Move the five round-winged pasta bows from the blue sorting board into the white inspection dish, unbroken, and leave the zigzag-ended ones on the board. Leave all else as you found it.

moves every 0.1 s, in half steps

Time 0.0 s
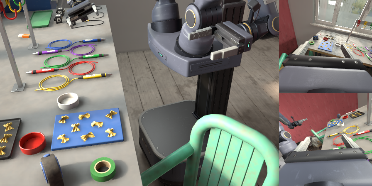C535 R444603539531507405410534473110e467540626 L543585428407507465464494593110e573514483

R502498502 L502498502500500500460
L488498498501504496460
L465498493502508490460
L438504485503512484500
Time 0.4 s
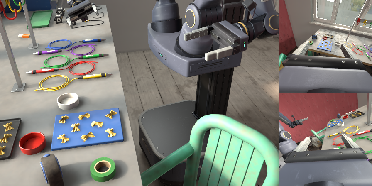C535 R444603539531507405410534473110e467540626 L538585427406512468468494594110e573514484

L416512479504514482500
L405520475504516480500
L405528475504516480460
L409534477502514480460
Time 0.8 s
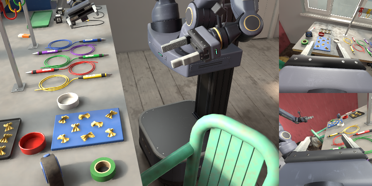C535 R443603539531507405410534473110e467540626 L518590422405526481479495598071e573514484

L411540478502514480460
L413544478500516480460
L413550478500516480472
L416554481500516480500
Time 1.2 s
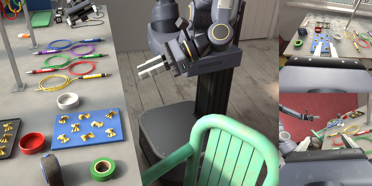C535 R444603539531507405410534473110e467540626 L498600417409540492490497599023e572518473

L418558481500516480500
L420560480498514479500
L422564480498514479500e469548432
L424566483498516481500
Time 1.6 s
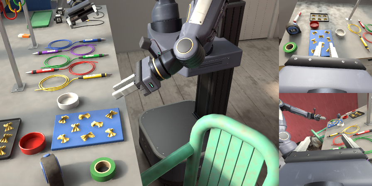C535 R444603539531507405410534473110e467540626 L481613413415553502501499600023e567527459

L424568483498516481500
L434560485498514481500
L447550489495514483500
L469532494496510489500
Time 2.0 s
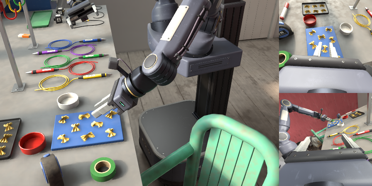C535 R443603539531507405410534473110e467540626 L468626410423563510513500599023e555538449

L486514497499504494500
L496504499
hold
L502498502
hold
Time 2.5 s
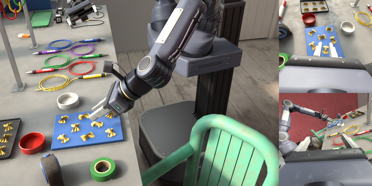C535 R444603539531507405410534473110e467540626 L467627409424565511513499599023e552539448

hold
hold
hold
L504496503
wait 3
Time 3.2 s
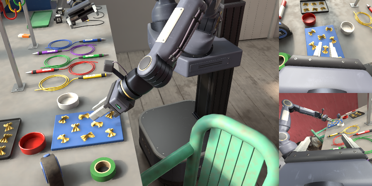C535 R444603539531507405410534473110e467540626 L467627409424565510513500599023e552539448

L501518504498500500497
L503538507498502502496
L503538507
L502526502500500500500
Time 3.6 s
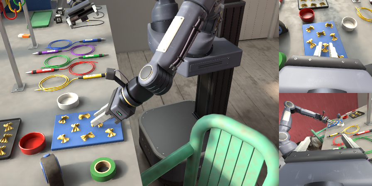C535 R444603539531507405410534473110e467540626 L467633410424564510514501599019e552542446

L500510502
hold
hold
L502498502500500500497
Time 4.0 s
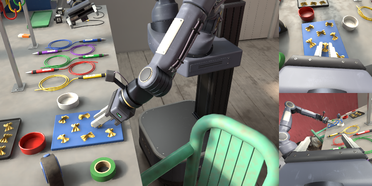C535 R444603539531507405410534473110e467540626 L467634410424565510514500599016e552543445

L502498502500500500496
hold
L502498502500500500497
hold
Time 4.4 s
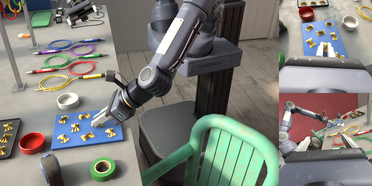C535 R444603539531507405410534473110e467540626 L467634410424565510514500599012e552543445

L502498502500500500497
hold
L502498500500500500497
hold
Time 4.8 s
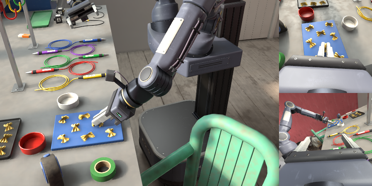C535 R444603539531507405410534473110e467540626 L467634410424565510514500599006e552543445

hold
hold
hold
L496478507500494500500
L489458516500488500500
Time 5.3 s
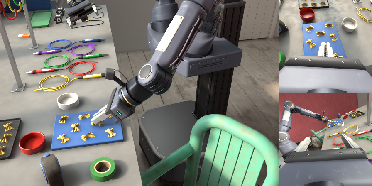C535 R444603539531507405410535473110e467540626 L466632411424564509511500599006e552542446

L475454534498480500500
L461466549498472498509
L452476564501470496500
L447480571500468498500
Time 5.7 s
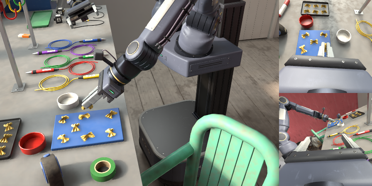C535 R444603539531507405410534473110e467540626 L458625422425566493491500600006e552533454

L444492574500468498500
L448504573500470498500e499528473
L454512564500472498500
L467508544498474500500
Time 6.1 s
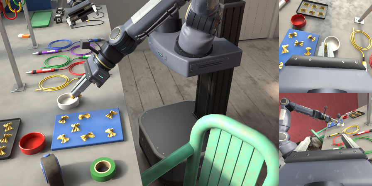C535 R444603539531507405410534473110e467540626 L447626436429567477470500595006e550537451

L478506530500484502500
L489502516500492502500
L497500505
hold
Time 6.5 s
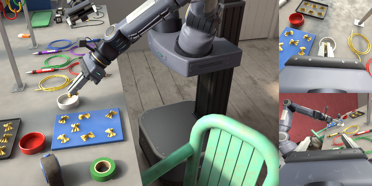C535 R444603539531507405410534473110e467540626 L444627439430566473464500593006e548541448

hold
hold
L485520493
L470540488
L473542491
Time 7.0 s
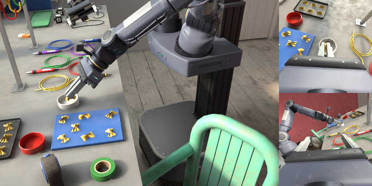C535 R444603539531507405410534473110e467540626 L441631438430567473464500593006e544545445

L491526496500500500510
L500510500500500500506
hold
hold
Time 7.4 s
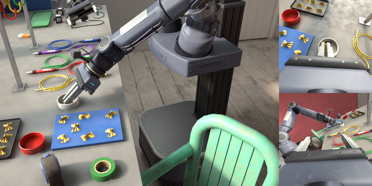C535 R444603539531507405410534473110e467540626 L439635437430567473464500593006e543549444

hold
hold
hold
hold
L502474500
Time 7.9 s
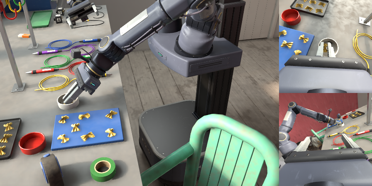C535 R443603539531507405410534473110e467540626 L439635437430567473464500593012e543549444

L505450497500500500512
L522450482498498502500
L540470461497496504500
L555486442499494504500
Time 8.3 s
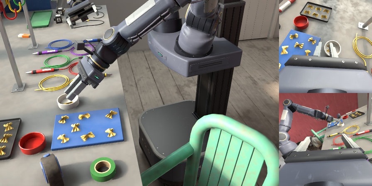C535 R444603539531507405410534473110e467540626 L445626431430565471462501593024e548541448

L561498433500494502500
L555508442500494498500
L541512457503494496500
L526510475
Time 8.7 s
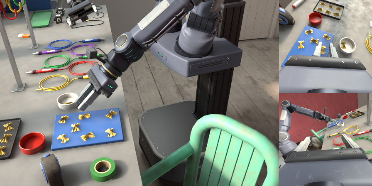C535 R444603539531507405410534473110e467540626 L455628420432566469458500591024e555539448

L513506488
hold
hold
hold
L502512500500500500497
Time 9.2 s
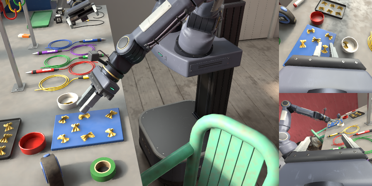C535 R444603539531507405410534473110e467540626 L456629419432566469458500591024e555540447

L502526500500500500496
L502528500
L502522502500500500497
L502510502
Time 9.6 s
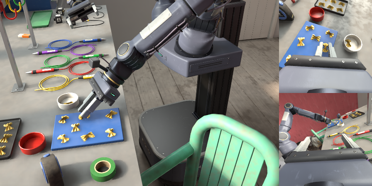C535 R444603539531507405410534473110e467540626 L456634419432567469458500591017e556545443

hold
hold
L502498502498500500497
L502498502498500500496
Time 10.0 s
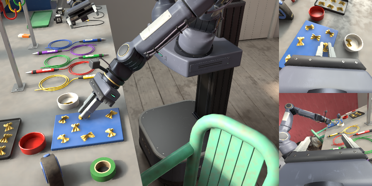C535 R444603539531507405410534473110e467540626 L456634419432567469458500591014e556546443

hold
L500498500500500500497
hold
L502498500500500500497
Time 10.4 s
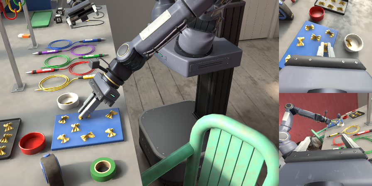C535 R444603539531507405410534473110e467540626 L456635419432567469458501591010e556546443

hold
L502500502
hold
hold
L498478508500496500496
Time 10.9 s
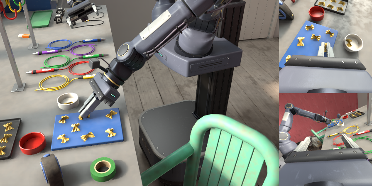C535 R444603539531507405410534473110e467540626 L456634419433567468458500591006e556546443

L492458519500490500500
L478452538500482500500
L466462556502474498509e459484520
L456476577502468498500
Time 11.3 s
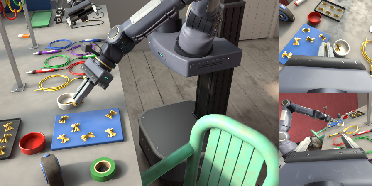C535 R444603539531507405410534473110e467540626 L451626426437567461447500585006e551540448

L454490585500468498500
L458502579498472500500
L467512561500476500500
L481510535500484502500
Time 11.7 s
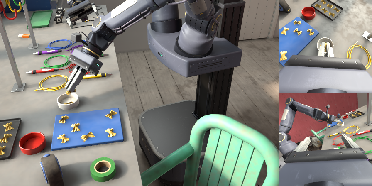C535 R443603539531507405410534473110e467540626 L442627443448568448429500571006e535543450

L493506517
L499500506500498500500
hold
hold
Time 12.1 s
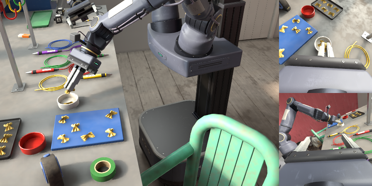C535 R444603539531507405410534473110e467540626 L441627444449568447428500569006e532545451

L502500500
L500502498
L488518487
L477532475
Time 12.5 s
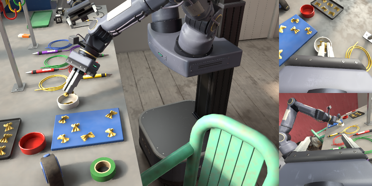C535 R444602539531507405410534473110e467540626 L440629443449568447428500569006e531546450

L480534480
L493524493500500502510
L502512500500500502506
L502502502500500500500
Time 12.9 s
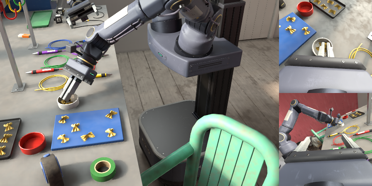C535 R444603539531507405410534473110e467540626 L437635440449567447428500569012e528551448

hold
hold
L502498500
hold
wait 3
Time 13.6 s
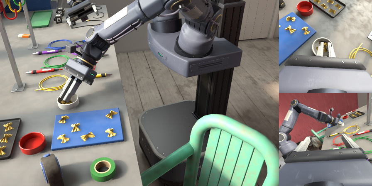C535 R443603539531507405410534473110e467540626 L437635440449568447428500569012e528551448

L502474500
L503452496500498500512
L507454473498488502500
L512470441498476502500
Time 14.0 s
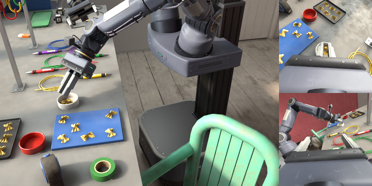C535 R444603539531507405410534473110e467540626 L438627436452567443424500565021e530547450

L515486417497468504500
L517496407495464503500e490522490
L516508422493464503500e482530488
L514512440493468503500
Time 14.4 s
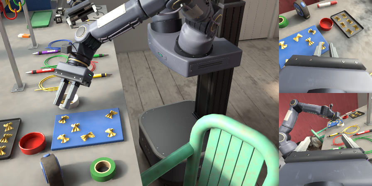C535 R443603539531507405410534473110e467540626 L441627419466564431410500544024e529550448

L509510465495480503500
L506504483498492502500
L503500495
hold
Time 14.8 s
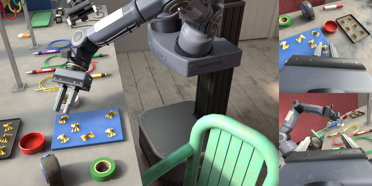C535 R444603539531507405410534473110e467540626 L442629415470563428408500538024e527552448

hold
hold
L502512502500500500497
L502524502
L502528500
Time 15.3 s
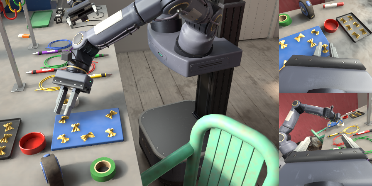C535 R443603539531507405410534473110e467540626 L442631415470563428408500538021e526554448

L502520500500500500497
L502510500
hold
hold
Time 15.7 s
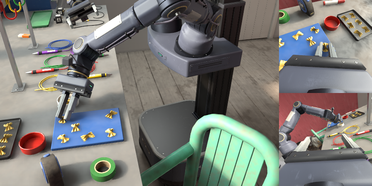C535 R443603539531507405410534473110e467540626 L442635415470563428408500538018e525556447

L502498502500500500497
L502498502500500500496
hold
L502498500500500500497
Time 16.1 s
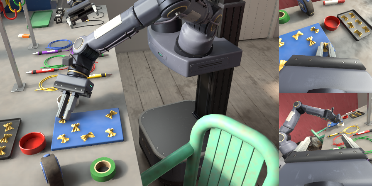C535 R443603539531507405410534473110e467540626 L442635415471563428408500538014e525556447

hold
L502498500500500500497
hold
hold
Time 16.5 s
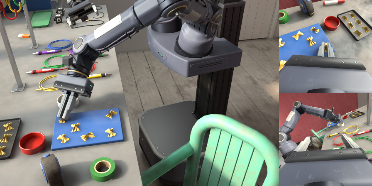C535 R444603539531507405410534473110e467540626 L442634415471563428408500538008e525555447

hold
hold
L500478508500498500500
L500458520500496500500
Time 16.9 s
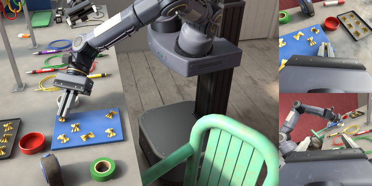C535 R443603539531507405410535473110e467540626 L442632416471563428407500537007e525555448

L500452543502494500500
L502462562504490499500
L499474584507488497500
L497486593507488497500
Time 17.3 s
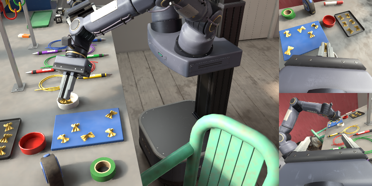C535 R444603539531507405410534473110e467540626 L441625431477566428405500531007e523550452

L499500587506490499500
L501510567504490499500
L502510539
L500504518
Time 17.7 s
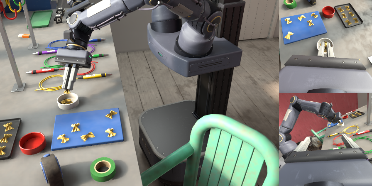C535 R443603539531507405410534473110e467540626 L441626443481568429403500525007e516550457

L503502507502498500500
hold
L502498500500500500500
hold
L501502496
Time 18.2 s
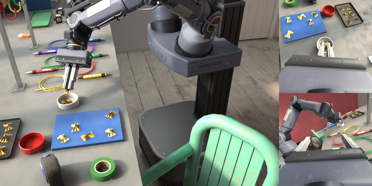C535 R443603539531507405410534473110e467540626 L441626443482568429403500525007e516550457

L495516473e496522487
L491532453
L493530462
L499520485500500500505
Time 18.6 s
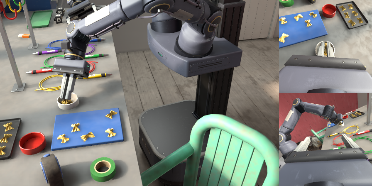C535 R443603539531507405410535473110e467540626 L440632436482568429403500525007e515555454

hold
L502500500
hold
hold
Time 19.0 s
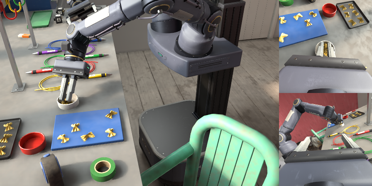C535 R443603539531507405410534473110e467540626 L440633436482568429403500525012e515555454

hold
hold
hold
L502476500
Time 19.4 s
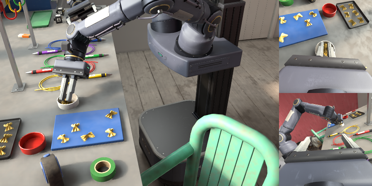C535 R443603539531507405410534473110e467540626 L440633436482568429403500525012e515555454

L507456497500498500512
L527458477498488502500
L552474453496478501500
L573484433496470501500
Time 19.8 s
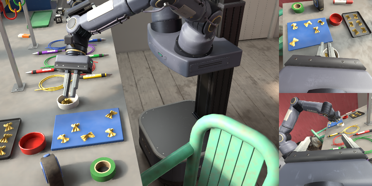C535 R443603539531507405410534473110e467540626 L447625429489567426401500514012e519551454

L582488425496466499500
L590494420496462499500
L590500420496462499500e531502480
L587508422494464499500e527510477
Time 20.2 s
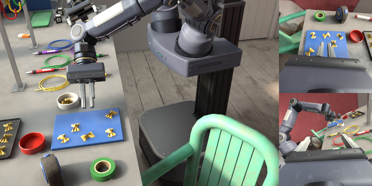C535 R443603539531507405410534473110e467540626 L463625414507565424400500491012e527549450

L584514425494464499500
L571516439496466499500
L557514452498472500500
L535510470498482500500
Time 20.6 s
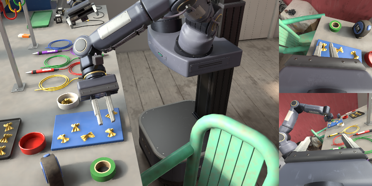C535 R443603539531507405410534473110e467540626 L479628399527562427406500465024e530551447

L517504487
L507500497500498500500
hold
hold
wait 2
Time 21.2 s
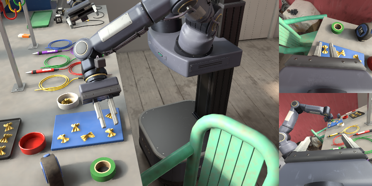C535 R444603539531507405410534473110e467540626 L480629398529562427407500463024e531552446

L500510502500500500497
L502524502500500500496
L502528502
L502522502500500500497
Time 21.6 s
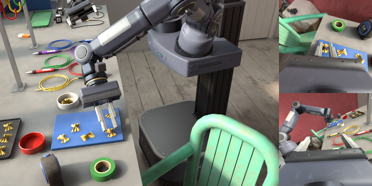C535 R443603539531507405410534473110e467540626 L480633399529562427407500463020e529554445

L502512502
hold
hold
L502498500500500500497
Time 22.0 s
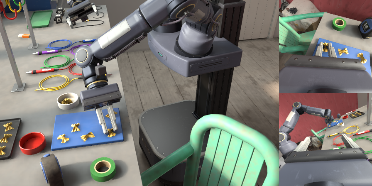C535 R444603539531507405410534473110e467540626 L480635399529562427407500463017e529555445

L502498500500500500496
hold
L500498500500500502497
hold
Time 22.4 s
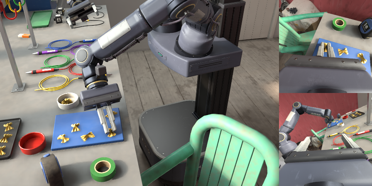C535 R444603539531507405410534473110e467540626 L480635399529562427407500463010e529555445

L502498502498500500497
hold
hold
L502502500502500500500
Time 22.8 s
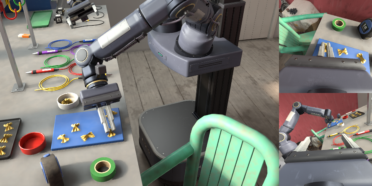C535 R444603539531507405410534473110e467540626 L480634399529562427407500463007e529555445

hold
hold
L496480507500504500500
L491462516500508500500
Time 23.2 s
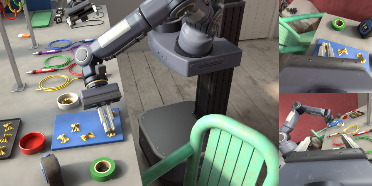C535 R443603539531507405410535473110e467540626 L480633399528562427407500464007e529554446

L475458532498512500500
L462472547498514500500
L450480563498514500500
L445480572498514500500e468502518
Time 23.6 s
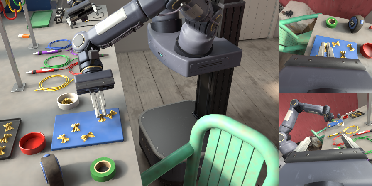C535 R444603539531507405410534473110e467540626 L472626409521561424404500474007e527550449

L442484574500514500500
L442488574500514500500
L442492574502514500500
L442498574504514501500
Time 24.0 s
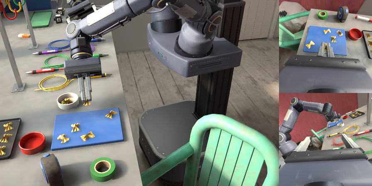C535 R443603539531507405410534473110e467540626 L461624422514561422402500483007e519551454

L442504574504514501500
L443508572506514501500
L450510563506514501500
L462510547506512501500
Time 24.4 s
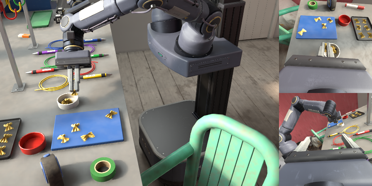C535 R443603539531507405410534473110e467540626 L447625439505564424400500494007e511553460

L478506528
L491502514
L499500504
hold
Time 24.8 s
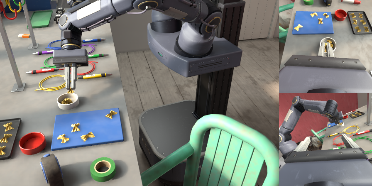C535 R443603539531507405410534473110e467540626 L444627443502565424400500497007e508554461

hold
L502498500
L502500498
L503514486
L503526474e499524484
L502526478e499522485
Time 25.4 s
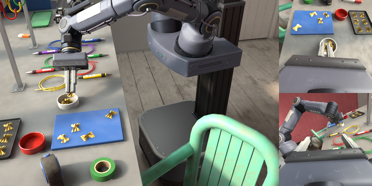C535 R443603539531507405410534473110e467540626 L444630441502565424400500497007e508557460

L502518492500502500505
L502508500
L502502500500500500500
hold
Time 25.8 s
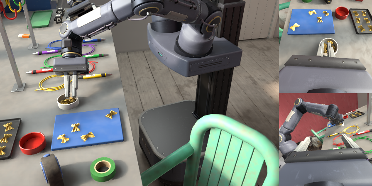C535 R443603539531507405410534473110e467540626 L444632440502565424400500497012e508558459

hold
hold
L502478500
L503460495500498500512
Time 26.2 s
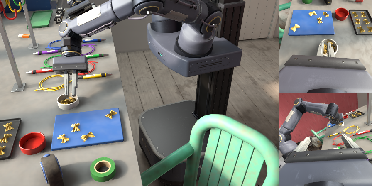C535 R443603539531507405410535473110e467540626 L444629439502565424400500497012e508557459

L504462470500490500500
L506476442498480500500
L508484418498474500500
L510488408498472500500
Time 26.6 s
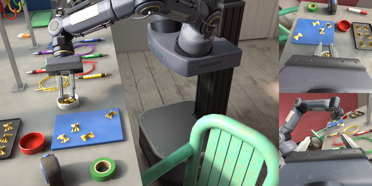C535 R443603539531507405410534473110e467540626 L444625428512565425401501485024e509557458

L511494406498472502500
L511500406498472502500
L511508404500470500500
L510514408500470500500
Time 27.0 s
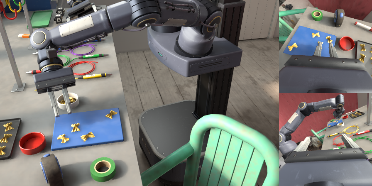C535 R443603539531507405410534473110e467540626 L446625408528565429407500463024e505566457

L507516424500474500500
L506514440500478502500
L505508466498486502500
L505504485
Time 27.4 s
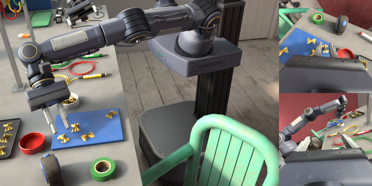C535 R443603539531507405410534473110e467540626 L447629394540565435415500448024e497580461

L503500496
hold
L502498502500500500500
hold
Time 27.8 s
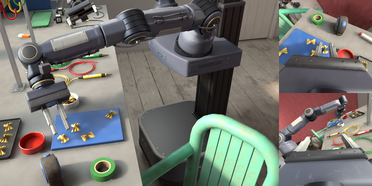C535 R443603539531507405410534473110e467540626 L448629394540565435415500448024e497581462

hold
L502512502500500500497
L500524502
L502528502
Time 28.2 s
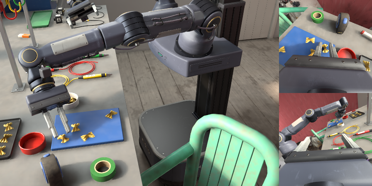C535 R443603539531507405410534473110e467540626 L447632394540565435415500448022e496584462

L502520502
L504512501500500500497
hold
hold
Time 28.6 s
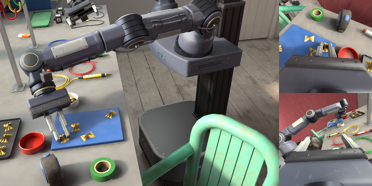C535 R443603539531507405410534473110e467540626 L447635394540565435415500448018e496585462

L502498502500500502497
hold
L504498501500500500497
hold
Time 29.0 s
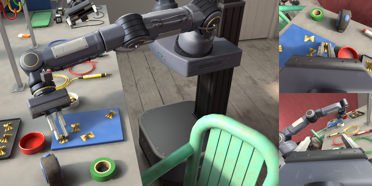C535 R443603539531507405410534473110e467540626 L447635394540565435415500448012e496585462

L504498503500500500497
hold
L502500502500500500497
hold
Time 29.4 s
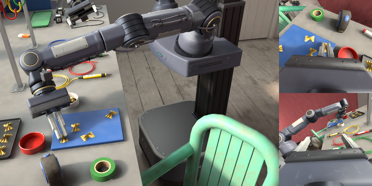C535 R444603539531507405410534473110e467540626 L447634394540565435415500448006e496585462

hold
L500480508502506500500
L498460518502512500500
L496454540500516502500
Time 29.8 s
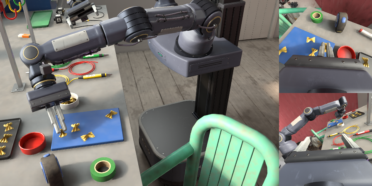C535 R443603539531507405410534473110e467540626 L447629396536565433412500453006e498579460

L489470565500520500509
L485476585500522500500
L483478594500522500500
L482484600502522500500
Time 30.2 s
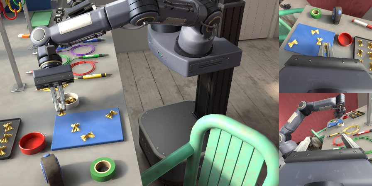C535 R444603539531507405410534473110e467540626 L443624415524564427405500468006e504565459

L482492600502520500500
L481500602502520500500
L481506596502522500500
L483510584502520500500e491498513
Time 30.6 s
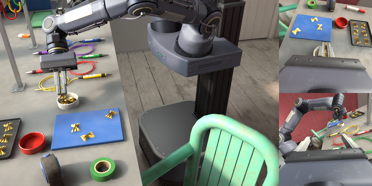C535 R443603539531507405410534473110e467540626 L439625436512565425401500484007e504559462

L489510563502516500500
L494508540502510498500
L498502520502506500500
L500500508502502500500
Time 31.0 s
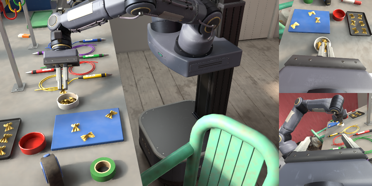C535 R443603539531507405410534473110e467540626 L437627443507566426400500491007e503559464

hold
hold
L503514484
L504526470
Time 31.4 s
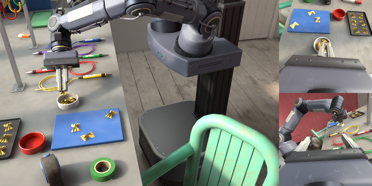C535 R443603539531507405410534473110e467540626 L438629441508567426400500490007e503560463

L503528474
L502518490500500500510
L502508498500500500505
L502502500
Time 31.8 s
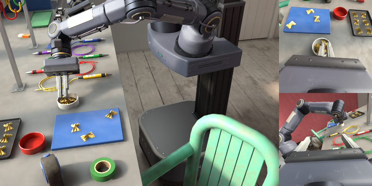C535 R443603539531507405410534473110e467540626 L438632439508567426400500490007e503562462

hold
hold
hold
hold
hold
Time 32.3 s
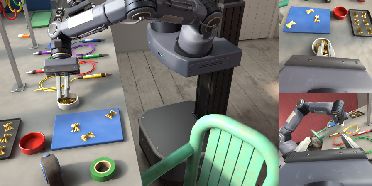C535 R443603539531507405410534473110e467540626 L438632439508567426400500490012e503562462

L502478500
L504456501500500500540
L514436509500500500540
L527424516500500500540
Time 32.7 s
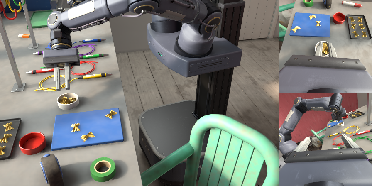C535 R443603539531507405410534473110e467540626 L439622440507567426400500490026e505557462

L542420525500500500540
L555424531500500500527
L559438532
L552456527
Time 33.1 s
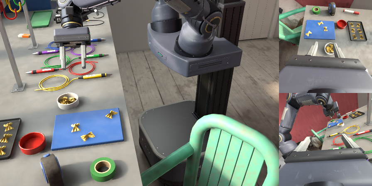C535 R444603539531507405410534473110e467540626 L449609445507567426400500491052e515545463

L531476517
hold
hold
hold
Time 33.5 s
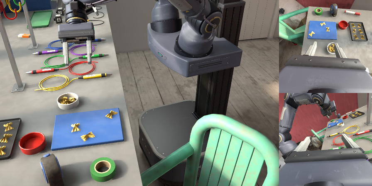C535 R443603539531507405410535473110e467540626 L453606447507567426400500491060e518542463

hold
hold
hold
hold
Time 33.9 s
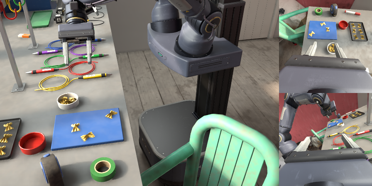C535 R443603539531507405410534473110e467540626 L453606447507567426400500490060e517542463

hold
hold
hold
hold
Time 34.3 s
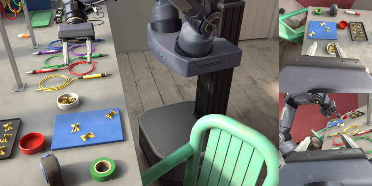C535 R443603539531507405410534473110e467540626 L453606447507567426400500490060e517542463

done
